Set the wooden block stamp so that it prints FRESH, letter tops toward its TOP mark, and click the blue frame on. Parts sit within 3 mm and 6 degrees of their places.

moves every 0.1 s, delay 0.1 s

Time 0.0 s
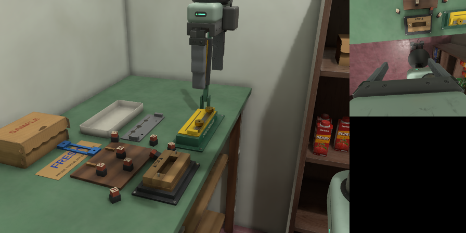C523 R515542396500600500537500593110e606481404

hold
B505500500
B518500500
B533500500
B542500500
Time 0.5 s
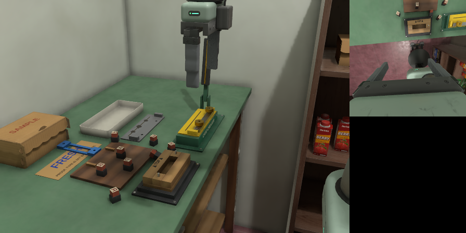C523 R509542399500600500537500593110e599481407

B540500500
B528500500
hold
hold
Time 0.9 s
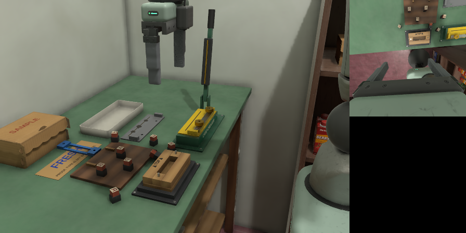C523 R496542404500600500537500593110e587481412

R501500499500500500460 B500500500
R496506500500502500460
R491514501500504500460
R487524500501507501460
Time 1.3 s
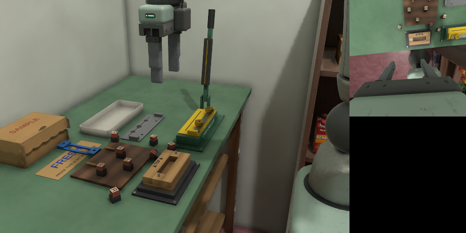C523 R495545404500600500539500592070e585481412

R480536501501511501500
R475545501501513501500
R472549501501515501500
R471551501500516501500
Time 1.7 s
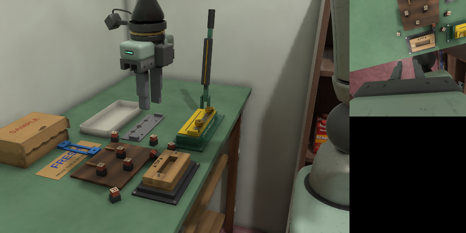C523 R483567404499600502559499580030e572483412

R471552501500515501500
R471552502501515502500
R472551502501515502500
R476548501500513502500
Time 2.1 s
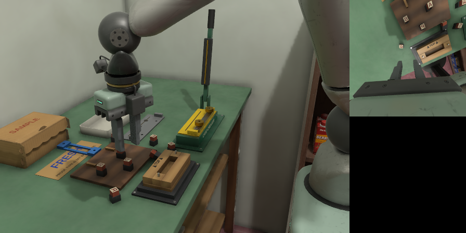C523 R472587405499600503575499567030e554490411

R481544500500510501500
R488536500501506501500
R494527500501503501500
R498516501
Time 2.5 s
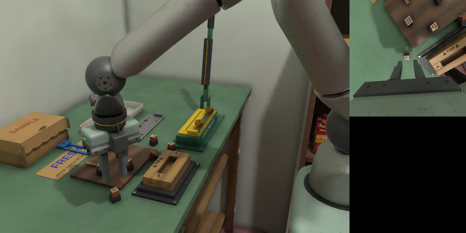C523 R466605405498600504581499558030e543497410

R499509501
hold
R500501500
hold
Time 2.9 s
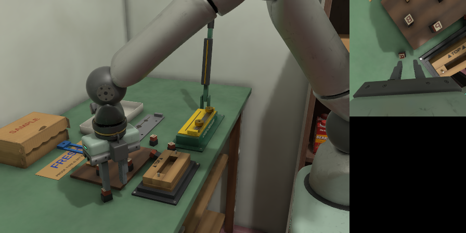C523 R466606405498600504581500558030e542497410

hold
hold
R493500501499500500500
R485500502
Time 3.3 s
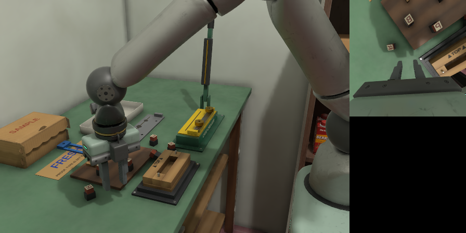C523 R464606405498600503581500558030e541498410

R475501505498498499500
R468500506498497498500
R472501505498498498500
R482501502
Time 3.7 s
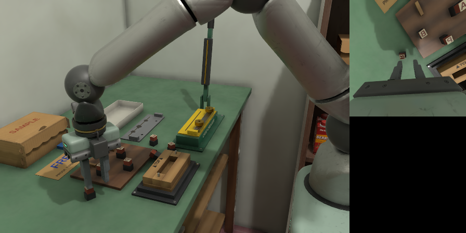C523 R453607407500600501580500561030e533505412

R491500502
hold
hold
hold
hold
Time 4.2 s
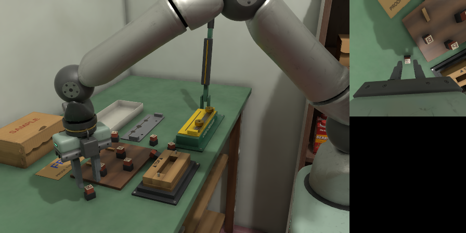C523 R450607408500600500579500561030e531507413

R500502500
R500505500
R500509500
R500511500
R500509500
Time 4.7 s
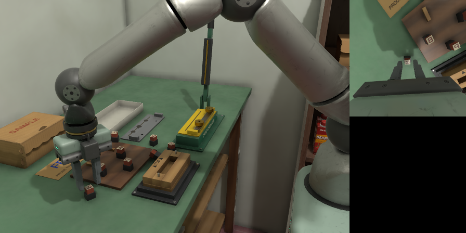C523 R450610408500600500579500561030e530508413

R500506500
hold
hold
R500500500499501500481
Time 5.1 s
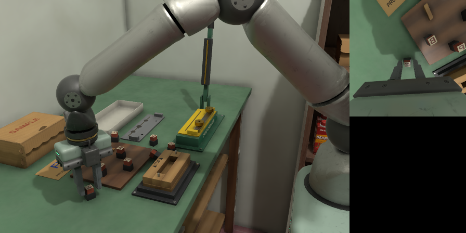C523 R450612408500600500579500561030e529508413

hold
R500500500500500500500
hold
hold
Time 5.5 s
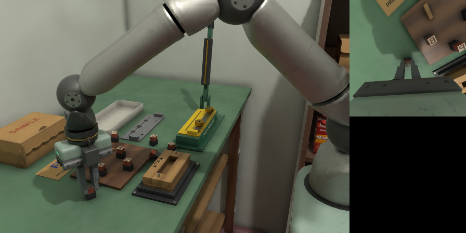C523 R450612408500600500580500560015e529508413

R500500501500500500495
hold
hold
hold
R500495500
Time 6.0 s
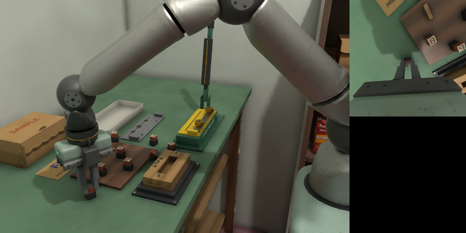C523 R451612408500600500580500560015e529508413

R500489500500499500500
R503479501500495500500
R508472504500490500500
R516473507500480500500
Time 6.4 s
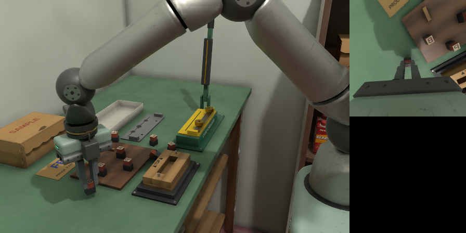C523 R451605408500600500576500565015e533504414

R523480511500470499500
R529489514500462499500
R533496515500456500500
R535499516500454500500
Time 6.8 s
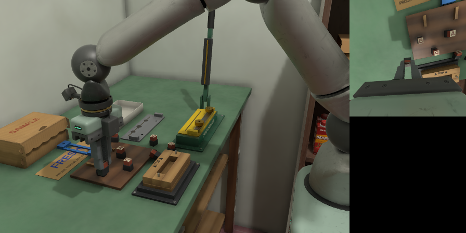C523 R462597413500600500536500593015e544496420

R535500516500454500500
R534500516500454500500
R534500517501454500500
R534500516501454499500
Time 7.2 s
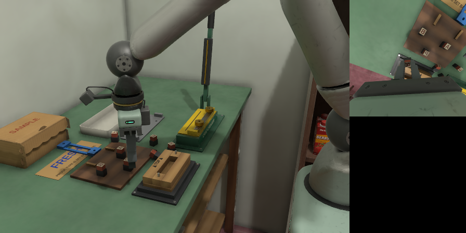C523 R478597421499600500466500594015e557490425

R534501515500455499500
R530503514500459500500
R526504513500465500500
R518504509500475499500
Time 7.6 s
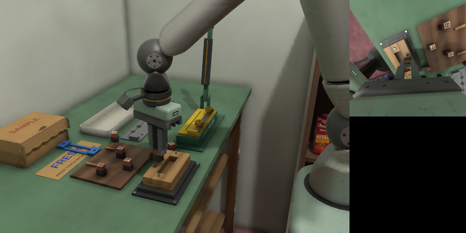C523 R494598428500600500413500549015e567486427

R510503505500485499500
R504502502500493500500
hold
hold
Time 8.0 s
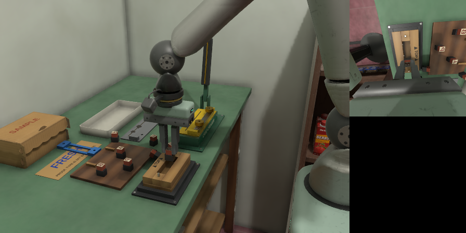C523 R496599429500600500407500536015e568486427

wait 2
R500501500
R500503500
R500504500
R500505500
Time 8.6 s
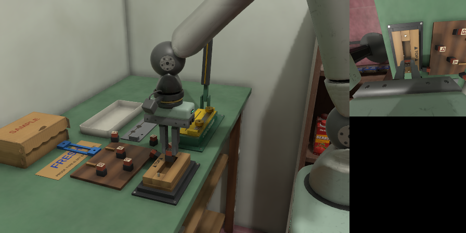C523 R496601429500600500407500536015e568486427

R500506500
R500506500
R500505500
R500505500
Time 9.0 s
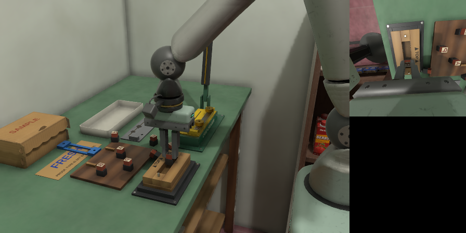C523 R496603429500600500407500536015e566487428

R500505500
R500504500
R499503500
R499502500
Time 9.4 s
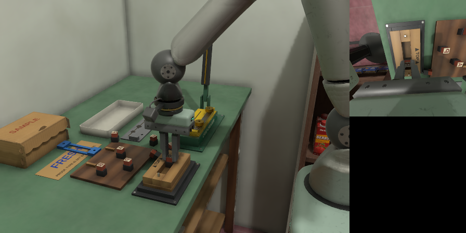C523 R496605429500600500407500536015e565487429

R500501500
hold
hold
R500500500500500500515
hold
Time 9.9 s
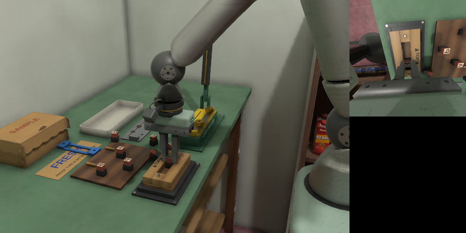C523 R496605429500600500407500536030e565487429

hold
hold
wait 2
R500495500
R500490501
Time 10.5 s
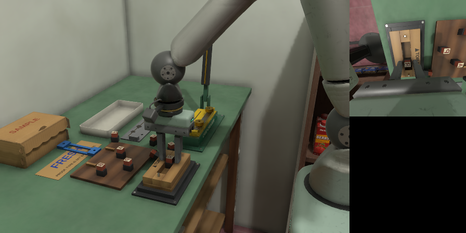C523 R496604429500600500407500536030e565487428

R497485503
R493483507500499500500
R485488515500497500500
R477495523500495500500
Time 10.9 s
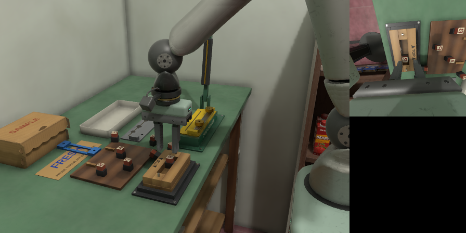C523 R491598434500600500406500533030e566487429

R469499531500494500500
R464500536500493500500
R462501539500492500500
R461500540500492500500
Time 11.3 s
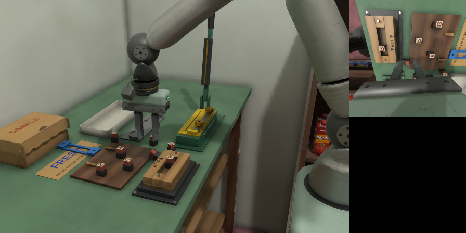C523 R475598451501600500403501522030e555494439

R461500540501492501500
R462501538501492501500
R466500535500493500500
R470501530500494500500
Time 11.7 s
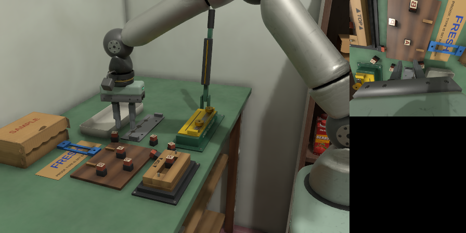C523 R461598465501600500401501512030e543506449

R479504521500495501500
R487507512500497501500
R493510506
R498513501
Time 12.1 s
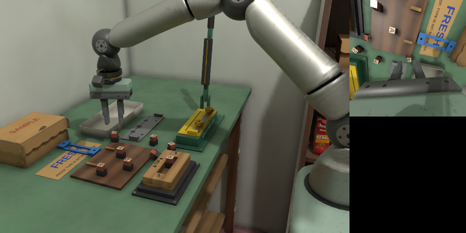C523 R454601472500600500400500507030e538513453

R500511500
R500507500
R500504500
hold
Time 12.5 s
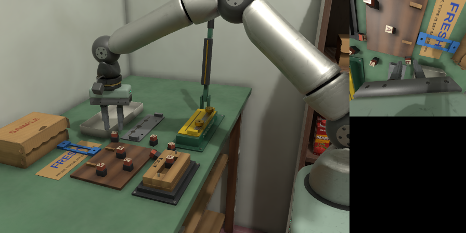C523 R454604472500600500400500507030e537514454

hold
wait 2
R500502500500501500500
R500505500500502500500
R500509500500502500500
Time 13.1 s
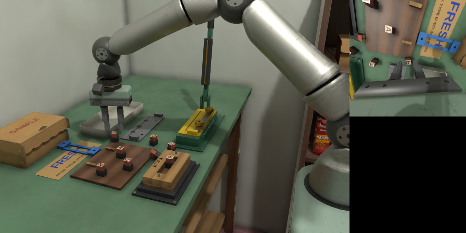C523 R454605472500600500400500509030e537514454

R499511500500502500500
R499509500
R500506500
hold
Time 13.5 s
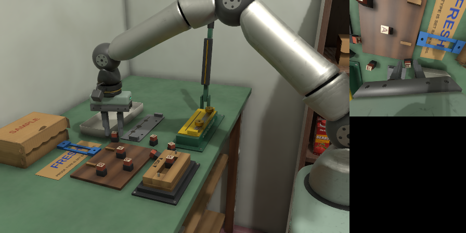C523 R454609472500600500401500510030e536515454

hold
R500500500500500500480
hold
hold
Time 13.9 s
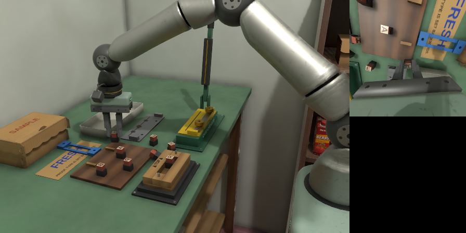C523 R454609472500600500401500510015e536515454

hold
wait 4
R500495500500501500500
R501488499500502500500
R504479496500508500500
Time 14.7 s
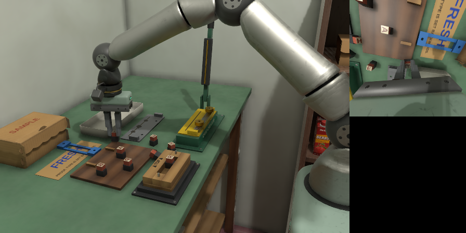C523 R454607472500600500401500512015e536514454

R507474494500517500500
R512477489500528500500
R517485485500537499500
R520493483500542499500
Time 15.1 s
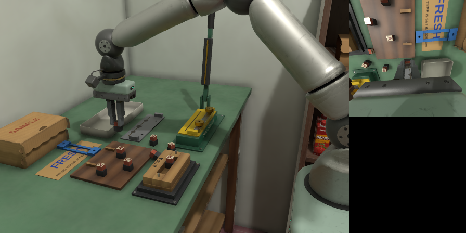C523 R460598467500600500414500550015e541506447

R521499483500546500500
R521500482500547500500
R521500481500547500500
R521500481500548499500
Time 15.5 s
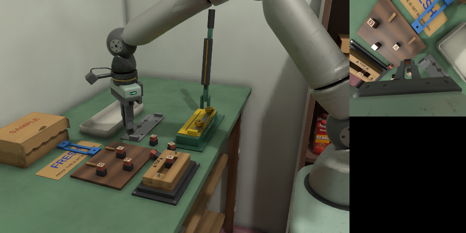C523 R469597459500600500468500595015e547498437

R522500481500548499500
R521500482500547500500
R521499482500547500500
R521500482500548500500
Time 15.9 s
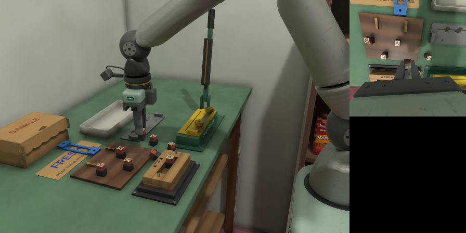C523 R480597450500600500548500587015e553492428

R521500482499547500500
R521500482499547500500
R521500482500548500500
R521500482500548500500
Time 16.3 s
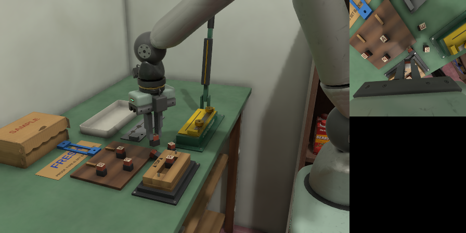C523 R489597442500600500595500532015e560488421

R521500482500547500500
R519503484500542499500
R516505486500536499500
R511504491500526500500
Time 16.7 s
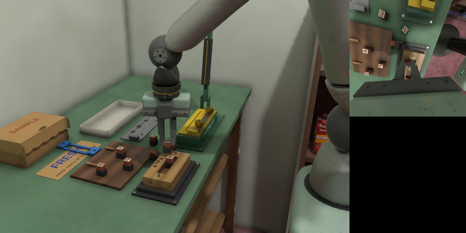C523 R497599435500600500596500473015e566485416

R507503494500515500500
R503502497500507500500
R501500499
hold
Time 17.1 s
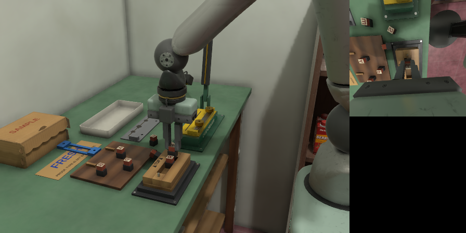C523 R498599434500600500593500464015e567485415

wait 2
R500501500
R500503500
R500505500
R500505500
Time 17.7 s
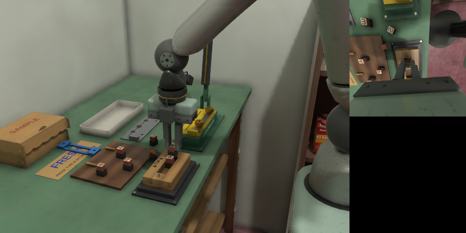C523 R498600434500600500593500464015e567485415

R500505500
R500505500
R500506500
R500506500
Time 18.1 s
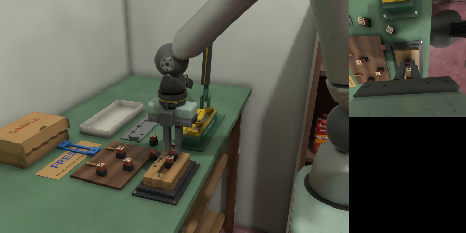C523 R498602434500600500593500464015e565486416

R500505500
R500504500
R500503500
R500502500
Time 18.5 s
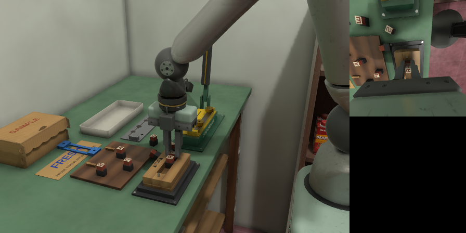C523 R498604434500600500593500464015e564486416

R500501500
hold
hold
R500500500500500500515
hold
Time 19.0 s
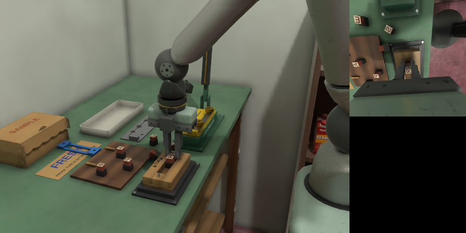C523 R498605434500600500593500464015e564486416

hold
hold
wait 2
R500495500
R500488501
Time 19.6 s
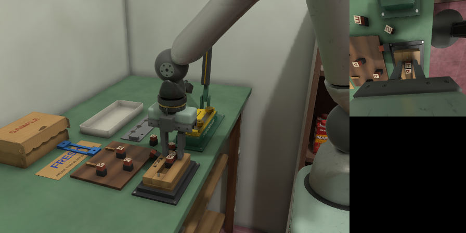C523 R498605434500600500593500464030e564486416

R498479504500496500500
R496472508500490500500
R492473518501481499500
R488479528501471499500
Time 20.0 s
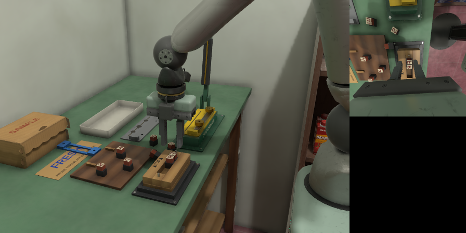C523 R497595437500600500597500475030e569485416

R484490535501462498500
R482500540501457498500
R480512542501454498500
R481522543501454498500
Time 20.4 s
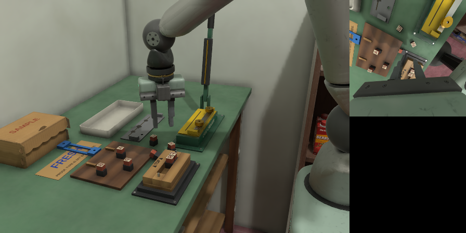C523 R490592453502600502594497534030e559489423

R483529538501459498500e472518528
R486531532501465498500
R490523523501475499500
R494513513500485499500
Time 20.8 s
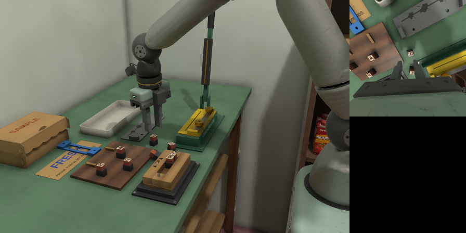C523 R482605470503600505557494582030e549496434

R497506505500493500500
hold
hold
hold
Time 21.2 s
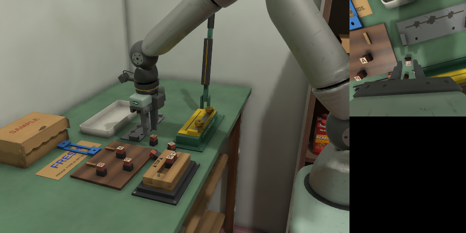C523 R482606471503600505552494585030e547497436

hold
R501502501499502501500
R501504501498504501500
R501508501497504502500
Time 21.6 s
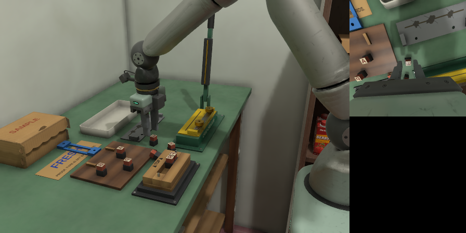C523 R482607471502600503554496584030e547497436

R500511501496504502500
R501509502
R500506500
hold
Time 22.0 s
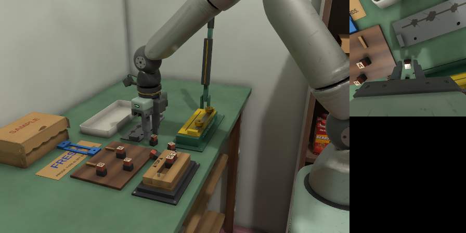C523 R482611472501600500557500582030e547499438

hold
R500500500500501500480
hold
hold
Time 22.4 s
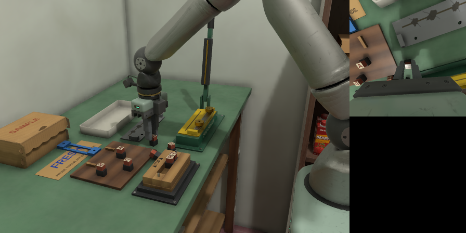C523 R482611472501600500558500581015e546499438

hold
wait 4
R500495500
R500489500
R500479500
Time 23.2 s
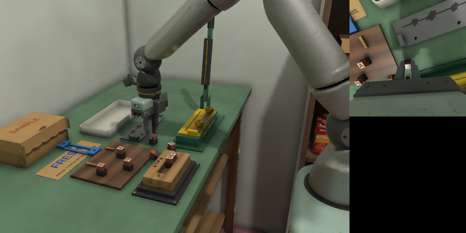C523 R482609472501600500558500581015e547498438

R500471500500499500500
R501468496500495500500
R503470491500490500500
R505479482500481500500
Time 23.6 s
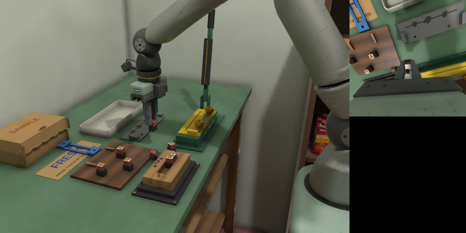C523 R482596470500600500551500586015e554493435

R507489473500471500500
R508496465500463500500
R510499460500457499500
R511500458500455499500
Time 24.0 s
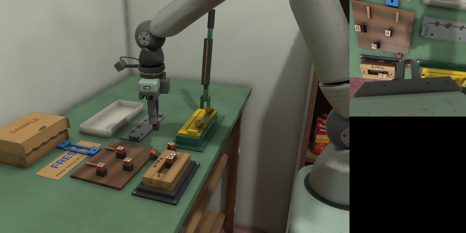C523 R486593455500600501499499600015e561489430

R510500458500455500500
R510500458500455500500
R510500459500456500500
R510500461499458499500
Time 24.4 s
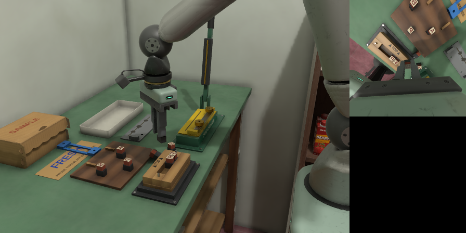C523 R491593436500600501435499576015e567486425

R509502465499462499500
R507505473500471500500
R505508482500481500500
R502511490500490500500
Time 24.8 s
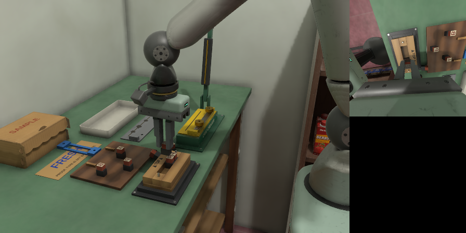C523 R494595423500600501407500538015e568485423

R500512497
R500510500
R500506501
R500502500
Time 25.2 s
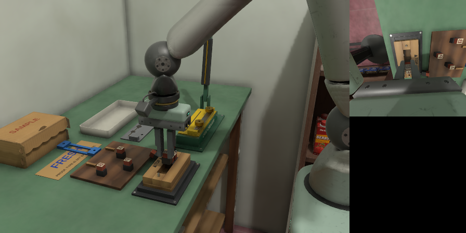C523 R494599423500600501407500537015e566486423

R500501500
hold
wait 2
R500501500
R500503500
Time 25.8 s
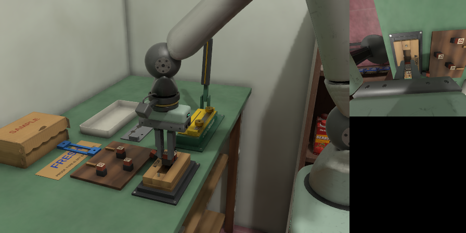C523 R494599423500600501407500537015e566486423

R500505500
R501505500
R501505501
R500506501
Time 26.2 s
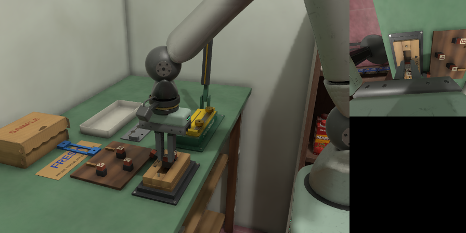C523 R494602423500600501407500537015e565486424

R500506502
R500505502
R500504502
R500504501
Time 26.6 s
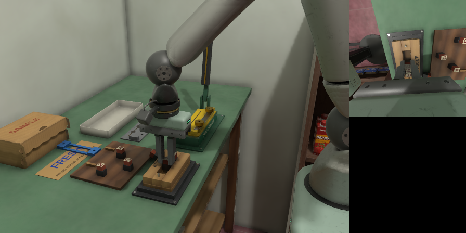C523 R494604424500600501407500537015e563487425

R500504500
hold
R500502500
hold
hold
R500500500
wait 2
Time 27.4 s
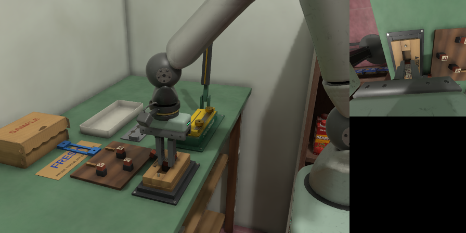C523 R494605424500600501407500537015e563487425

hold
R500500500500500500515
hold
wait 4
R500496500
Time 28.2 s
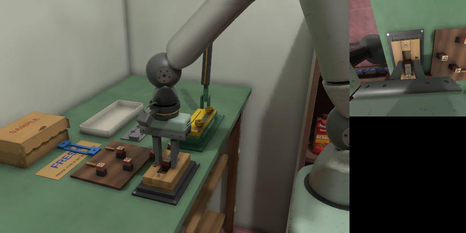C523 R494605424500600501407500537030e563487425

R500491500
R501481504500502500500
R501473510500505500500
R501475521499511500500
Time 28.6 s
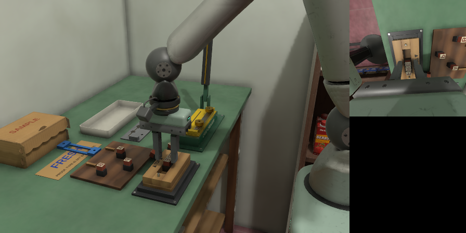C523 R494599425500600501408500539030e568485423

R501484533499516500500
R502501544500522500500
R503517550500525500500
R503527547500524500500
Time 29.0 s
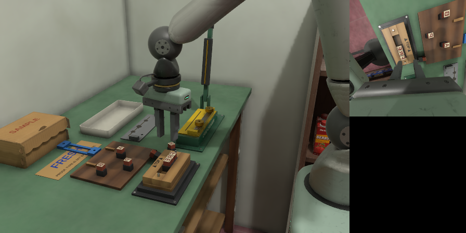C523 R495596444500600500426500567030e568486428

R502529540500520500500
R501522528500514500500
R501513517500509500500
R501505507
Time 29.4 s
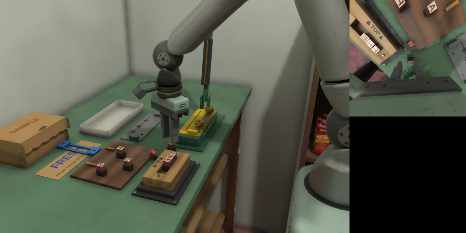C523 R496606457500600499442501582030e562490434

R500502502501501500500
hold
hold
hold
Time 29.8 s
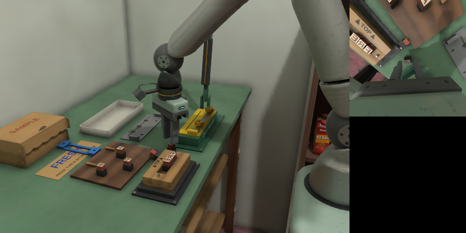C523 R496607458500600500444500583030e561490434

R500502500
R500505500
R500508499
R500510499
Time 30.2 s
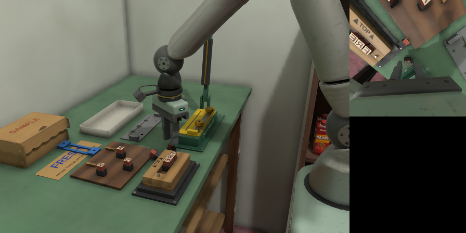C523 R496609458500600500444500583030e560490435

R500509500
R499506500
R500503500
R500501500
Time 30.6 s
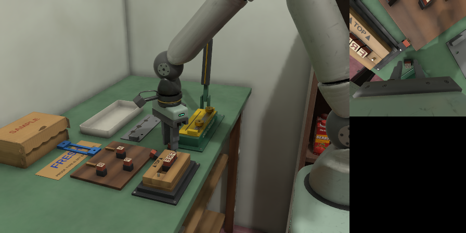C523 R496612458500600500444500583030e559491436

hold
R500500500500500500480
hold
hold
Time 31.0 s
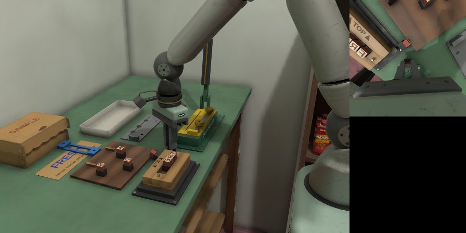C523 R496612458500600500444500583015e559491436

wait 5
R500495500
R500489500
R500479500
R500471499
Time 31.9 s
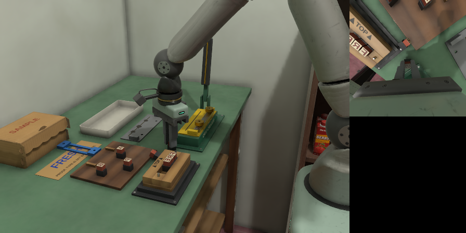C523 R496608458500600500444500583015e562490434

R500468495500498500500
R499470489500495500500
R498478478500490500500
R497487467500484500500
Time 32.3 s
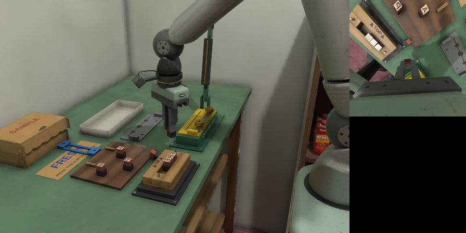C523 R496594452500600500437500578015e568486429

R496495456500479500500
R495499450500477500500
R495501450500477499500
R496502455499479499500
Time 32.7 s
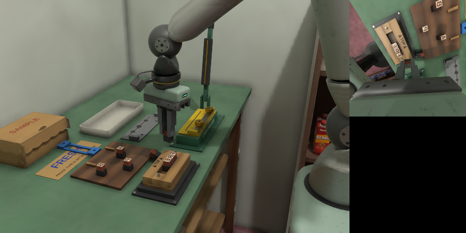C523 R494593434500600501417499556015e569485424

R498506466499484500500
R498509477500489500500
R499511488500495500500
R500512496
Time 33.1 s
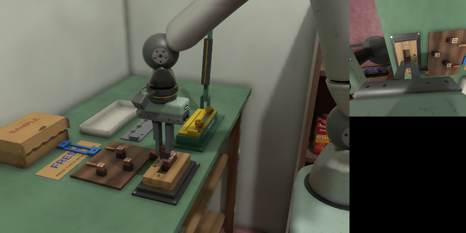C523 R493596421501600501407500537015e567486422

R500509500
R499506501
R500503501500499500500
hold
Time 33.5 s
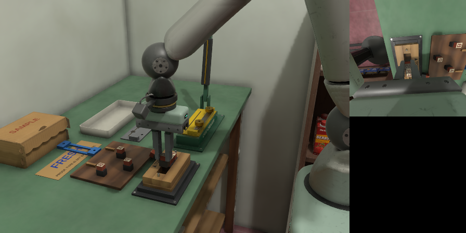C523 R493599420500600500407500536015e565486423

hold
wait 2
R500501500
R500503500
R500505500500501500500
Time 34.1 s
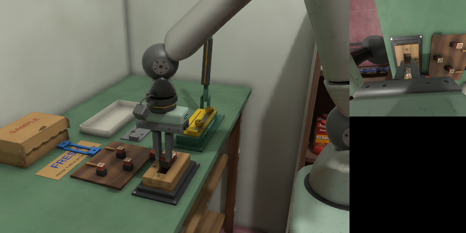C523 R493600420500600500407500536015e565486423

R500505500
R501505500
R501505500
R500505501
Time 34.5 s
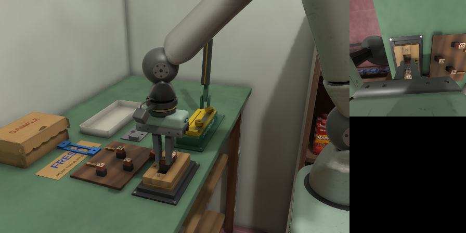C523 R493602420500600500407500537015e563487424

R500505502
R500505501
R500505500
R500504500
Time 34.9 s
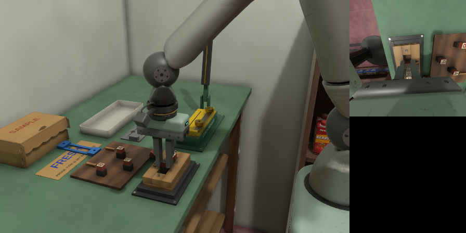C523 R493604421500600500407500537015e562487424

hold
R499501500
hold
R500500500
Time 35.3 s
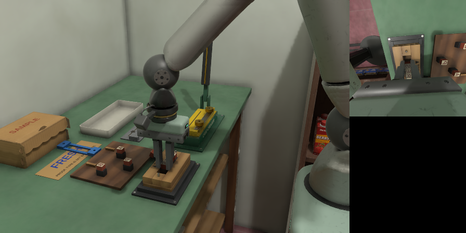C523 R493605421500600500407500537015e561488424

hold
hold
R500500500500500500515
hold
hold
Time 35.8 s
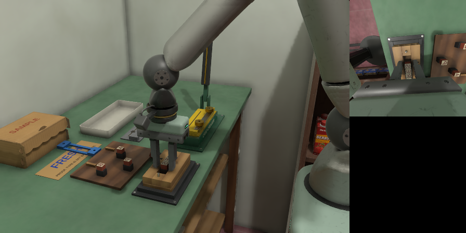C523 R493605421500600500407500537030e562488424

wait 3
R500495501500501500500
R499488502499503499500
R498477507499510497500
R496468513499519495500
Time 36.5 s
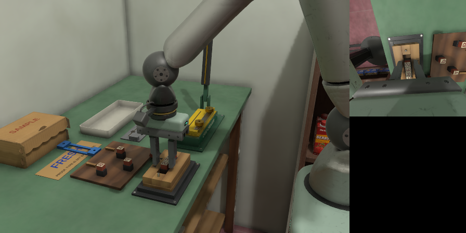C523 R493601422502600500409502541030e564487424

R494464520499530492500
R492468526499539490500
R490486529501543488500
R490506530503544486500
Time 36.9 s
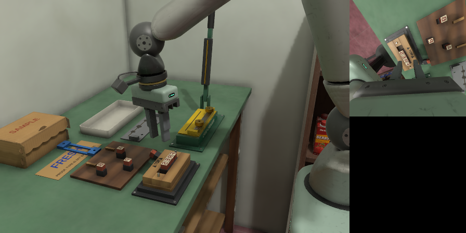C523 R490587432513599495440512579030e560488426

R490527530504544485500
R491539530506543484500
R491539527507539485500
R492533522508532488500
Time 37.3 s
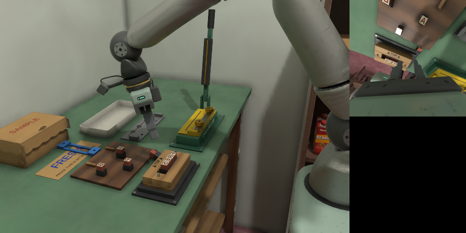C523 R485599445531594487506511599030e542501434

R495521516506523491500
R497511509504514494500
R499504504502506498500
hold
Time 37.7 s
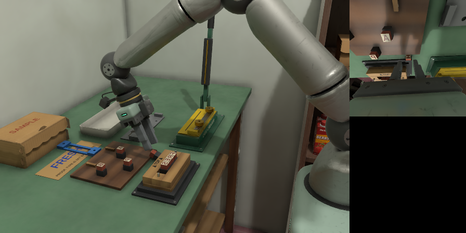C523 R483607451538591484537501593030e535507436

hold
hold
hold
R500502500
R500505500
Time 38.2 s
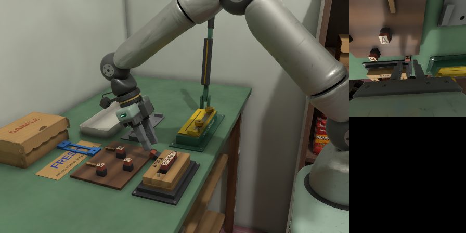C523 R483608451537591484537501593030e535507436

R500508500501499499500
R500511500
R500509500
R500506501
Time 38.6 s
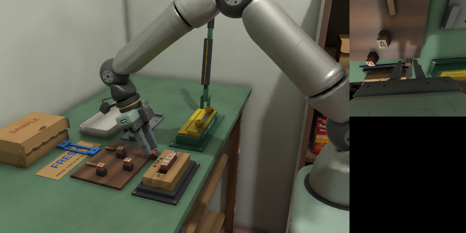C523 R483612451538591485536500593030e533509436

hold
R500501500
R500500500500500500480
R500500500
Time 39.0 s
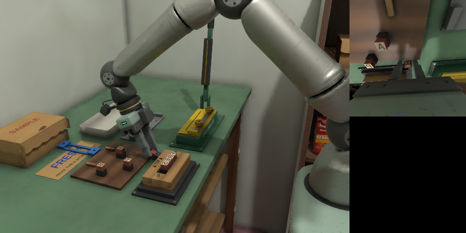C523 R483612451538591485536500593028e533509436

hold
hold
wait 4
R500495500498497502500
R499488499495494505500
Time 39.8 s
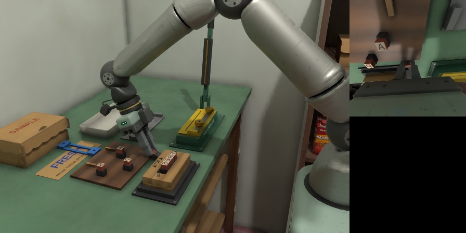C523 R483611451537592484533503594015e534508437

R497483499489487510500
R496481498483480515500
R495487498479473522500
R494494497478468528500
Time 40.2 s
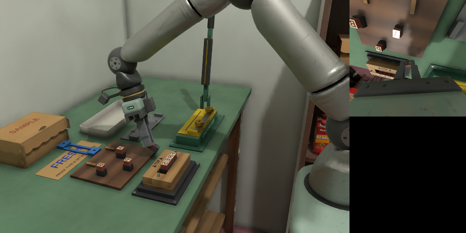C523 R482605450522593472501529596015e543503443

R494498497479466531500
R494500497481466534500
R493501497484467536500
R493500498487468538500
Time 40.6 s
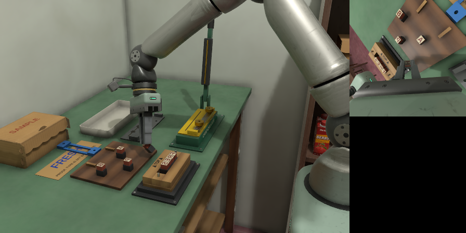C523 R479604449495586450438537569015e553503457

R494502498490472536500
R495505498493478532500
R496506498495485524500
R498504499498491515500
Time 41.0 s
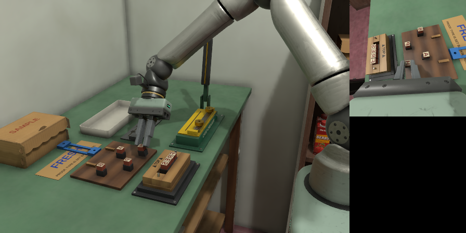C523 R476606448477573436408506540015e561509471

R500504499499495507500
R500504500
R500504501500500500500
hold
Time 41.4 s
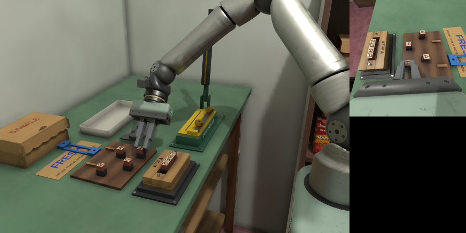C523 R476608448475571434407500536015e562511474

hold
R500500500
hold
hold
R500500500500500500515
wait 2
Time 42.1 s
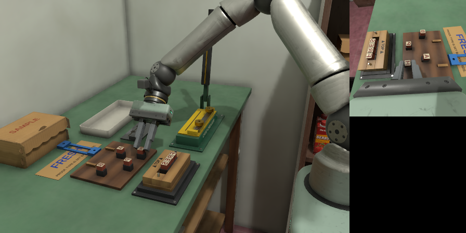C523 R476608448475571434407500536030e562511474

hold
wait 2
R500496500505500498500
R500493499512500496500
R500493497522500491500
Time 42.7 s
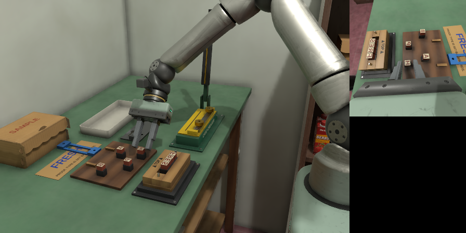C523 R476606448477577441407500536030e561507469

R499494498531500488500
R499496497535500487500
R499498499535500487500
R499499500526500490500
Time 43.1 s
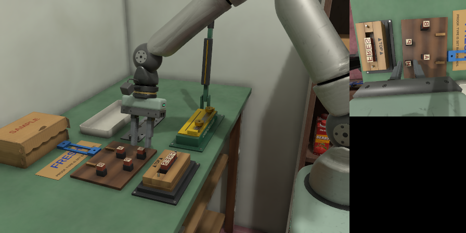C523 R476605447495599485407500536030e554496443

R499499500516500494500
R500500501508500497500
hold
R500500500501500500500
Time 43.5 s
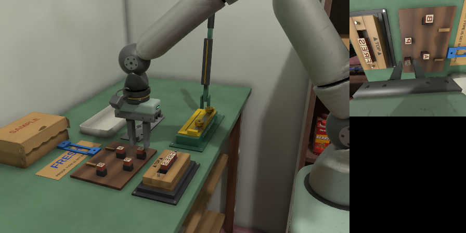C523 R476604447500600500407500536030e551496437

hold
R500500500
hold
hold
hold
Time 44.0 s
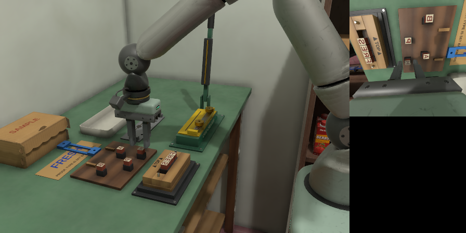C523 R476604447500600500407500536030e551496437

R500503500
R500505500
R500509501
R501511501
R501509500
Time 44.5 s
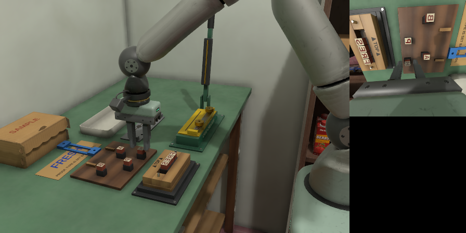C523 R476607447500600500407500536030e549497438

R500505500
R500503500
hold
hold
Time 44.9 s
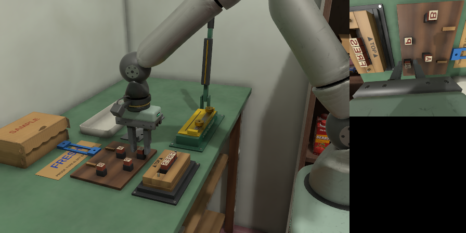C523 R476609447500600500407500536030e549497438

R500500500500501500481
hold
hold
hold
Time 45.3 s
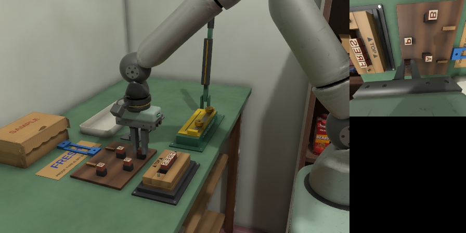C523 R476609447500600500407500537015e549497438

R500500500500500500495
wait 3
R500495500
R500488500
R500477500
R501469498
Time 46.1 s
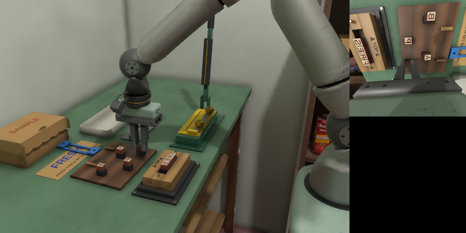C523 R476604447500600500407500537015e551495437

R505470491
R509476482
R515485469
R520493460
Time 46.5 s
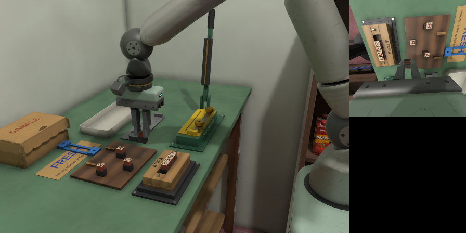C523 R481593436500600500407500537015e559490431

R523498455
R523501455
R518505464
R512508475
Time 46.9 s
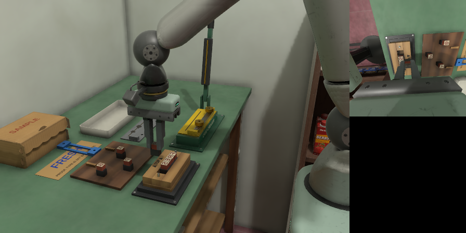C523 R490594420500600501407499537015e566486423

R506511487
R503512495
R501510500
R500507500
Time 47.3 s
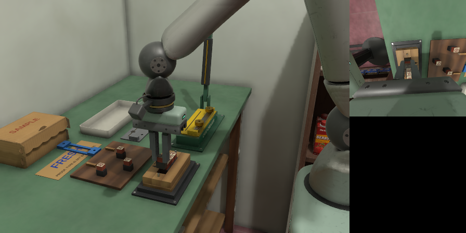C523 R491598417500600500407500537015e564486423

hold
hold
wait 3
R500501501
R501503502
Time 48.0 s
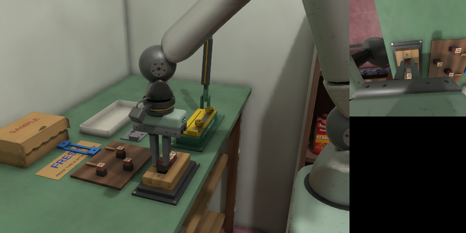C523 R491599417500600500407500537015e564487423

R501505502
R500506500
R500506500
R500505500
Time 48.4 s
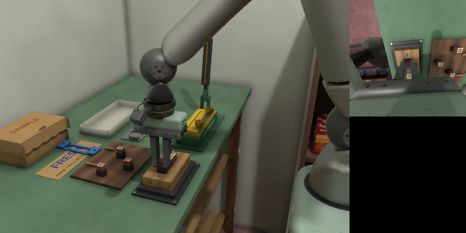C523 R491602417500600500407500537015e562487423

R500505500
R500506500
R500505500
R500504500
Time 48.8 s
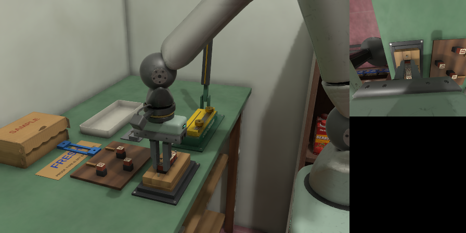C523 R491604417500600500407500537015e561488424

R500503500
R500502500
R500501500
hold
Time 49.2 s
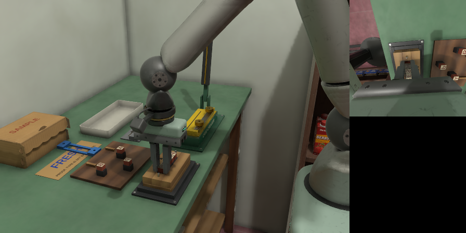C523 R491605417500600500407500537015e560488424

hold
R500500500500500500515
hold
hold
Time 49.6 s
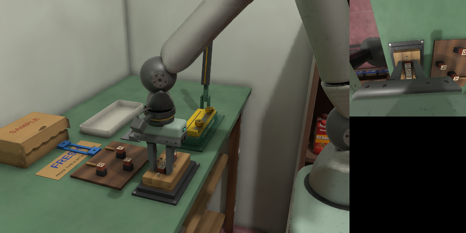C523 R491605417500600500407500537030e560488424

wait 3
R500496500
R499489500500500500520
R496480503500502500500
R492473506500506500500
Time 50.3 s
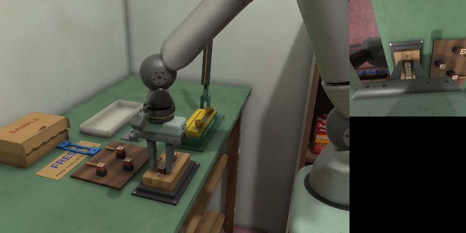C523 R491600418500600500407500538050e563487423

R483473513500513500500
R474478519500519500500
R465487526500525500500
R459494531500530500500
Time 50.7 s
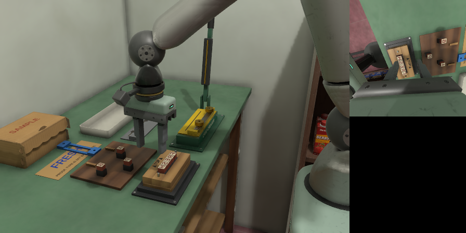C523 R480590426500600500422500562050e559489425

R456499533500532500500
R456501533500532500500
R457501532500532500500
R456501532500532500500
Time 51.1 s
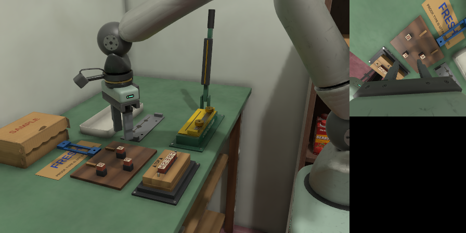C523 R463590439501600500455500589050e543499430

R456506533500532501500
R456513533500532501500
R457523532500531501500
R459532530501530501500
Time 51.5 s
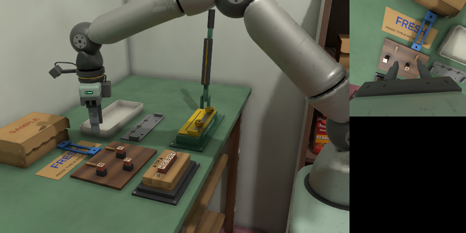C523 R443594454500600499504501600050e526516435

R467535525501525500500
R475532517500518500500
R485523511500510501500
R493514505500504501500
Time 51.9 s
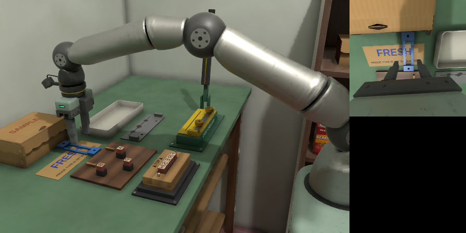C523 R430609463501600500537500593050e515535439

R498506502
hold
hold
hold
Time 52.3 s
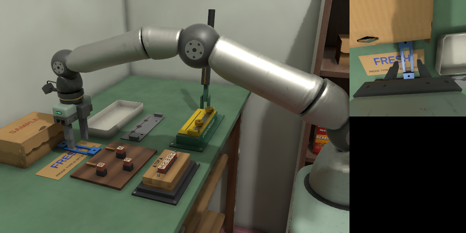C523 R429611464500600500539500592050e514536439

hold
R500502499
R499505499
R499509500
R500511500
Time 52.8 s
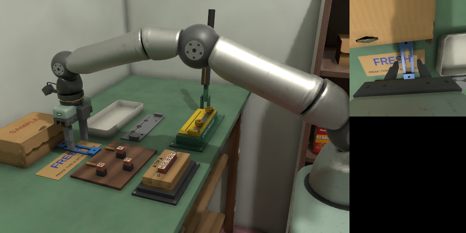C523 R429614464500600500539500592050e514537439

R500509500
R500506500
R500503500
R500501500
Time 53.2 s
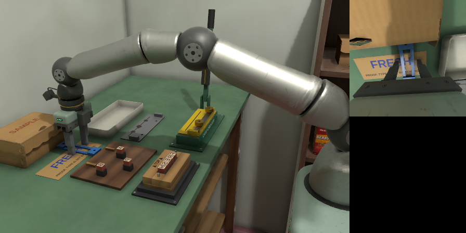C523 R429616464500600500539500592050e513538439

R500500500500500500480
hold
R500500500
hold
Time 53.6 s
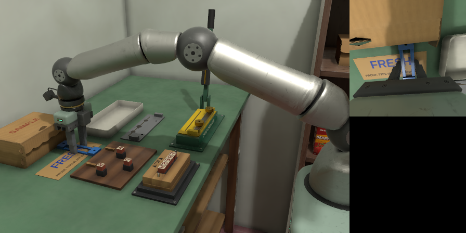C523 R429616464500600500539500592035e513538439

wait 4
R500497500
R501492499500501500500
R504485498500503500500
R508479495500506500500
R518473490500512500500
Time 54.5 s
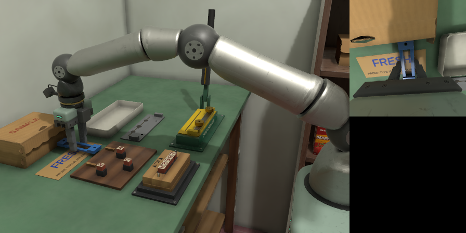C523 R430610463500600500543500590035e515533438

R528471484500518500500
R538473478500525500500
R545479473500530500500
R548486472500532499500
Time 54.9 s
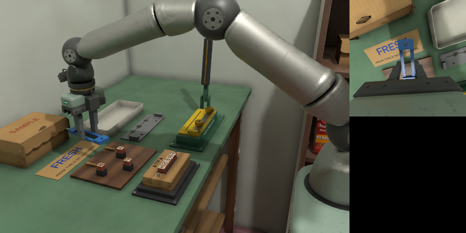C523 R444600455499600500568500573035e529511429

R548493473499532499500
R548498473499532499500
R549499472500532499500
R548500472500532499500
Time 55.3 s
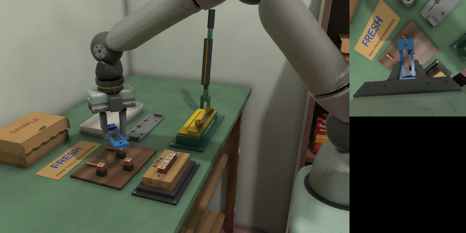C523 R465597443499600500595501531035e545496419

R548500472500532499500
R546502474500531499500
R541504476500528500500
R532507481499522500500
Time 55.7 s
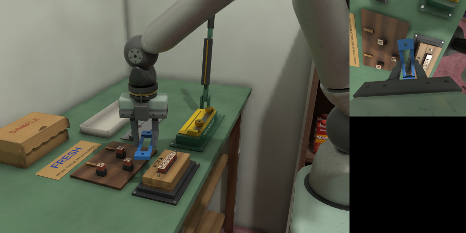C523 R486597431500600500599500483035e561487412

R523509487499516499500
R512509493500509499500
R505506497
hold
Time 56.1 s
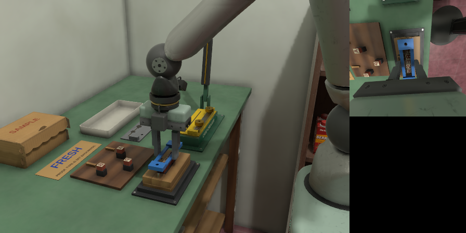C523 R495601426500600500593500464035e564486411

R500500500500500500500
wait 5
R500501500
R500502500500501500500
R500504500
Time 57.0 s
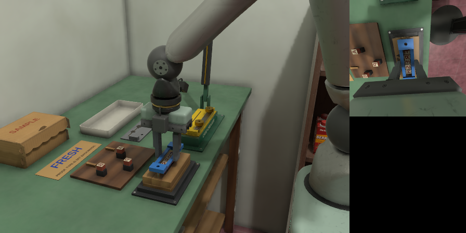C523 R495602426500600500593500463035e564486411

R500505500
R500505500
R500505500
R500505500
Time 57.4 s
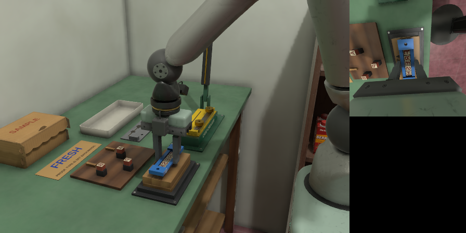C523 R495604426500600500593500463035e562487411

R500504500
R500503500
hold
hold
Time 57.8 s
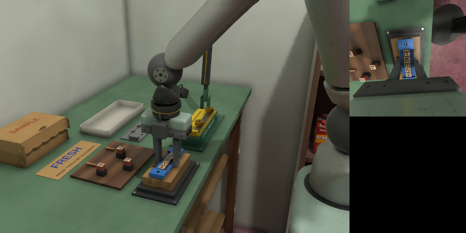C523 R495605426500600500593500463035e561487411

hold
R500500500500500500511
hold
hold
hold
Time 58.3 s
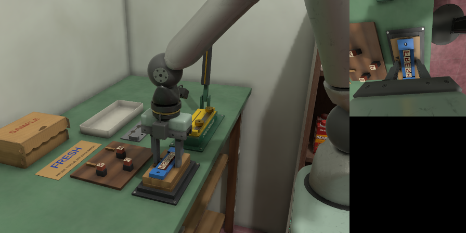C523 R495605426500600500593500463046e561487411

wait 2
R500498500
R500496500
R500495500
R500496500
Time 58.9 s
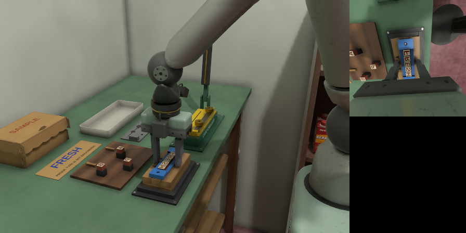C523 R495604426500600500593500463046e562487411

R500497500
hold
hold
R500501499500500500475
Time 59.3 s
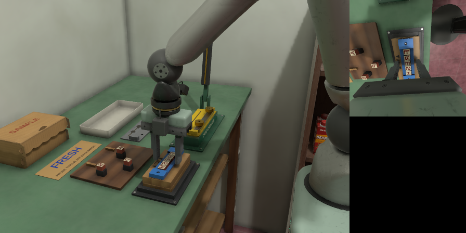C523 R495603426500600500593500463046e563486411

hold
R500500500
hold
hold
R500501500
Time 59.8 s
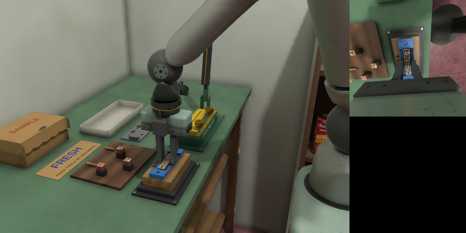C523 R495603425500600500593500463021e563486411

R500503500
R501506500
R501507500
R501509500
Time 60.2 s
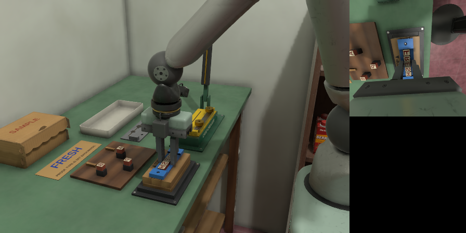C523 R495604425500600500593500463021e562487411

R501512500
R501513500
R501514499
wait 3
R501508499
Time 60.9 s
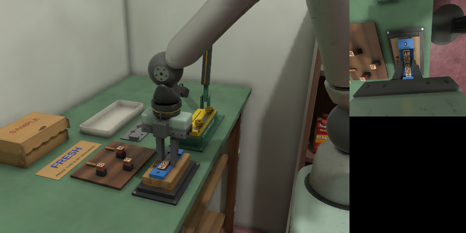C523 R495605426500600500593500463021e562487411

R501501500
R501485500
R500468500500500500540
R500456500500500500540
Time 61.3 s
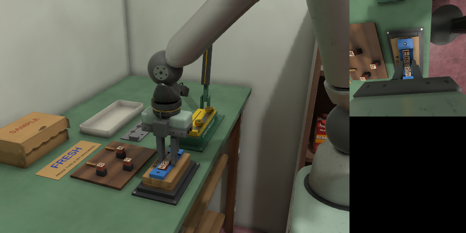C523 R495600426500600500593500463021e566485411

R499452500500500500540
R500454500500500500516
R500461500
R500473500
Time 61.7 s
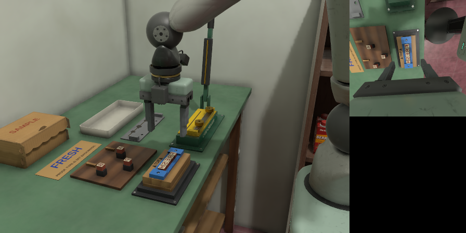C523 R495580425500600500593500463071e577482412

R500484500
R499493500
hold
hold
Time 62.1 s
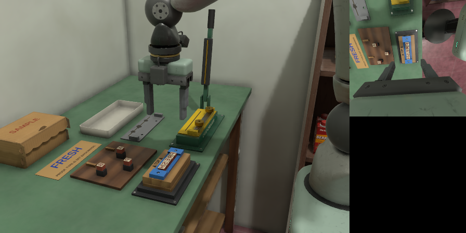C523 R495573425500600500593500463071e578482412

hold
hold
R500500500
hold
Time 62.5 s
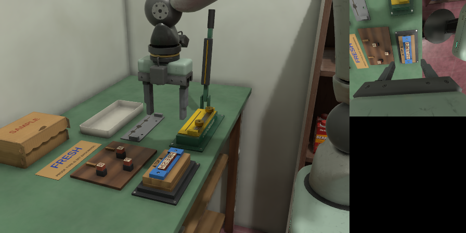C523 R495573425500600500593500463071e578482412

hold
hold
hold
hold
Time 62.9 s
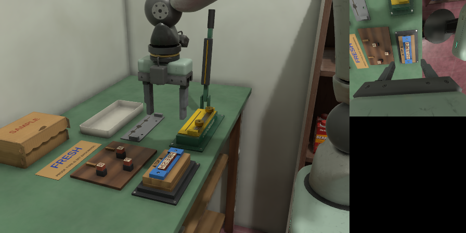C523 R495573425500600500593500463071e578482412

done
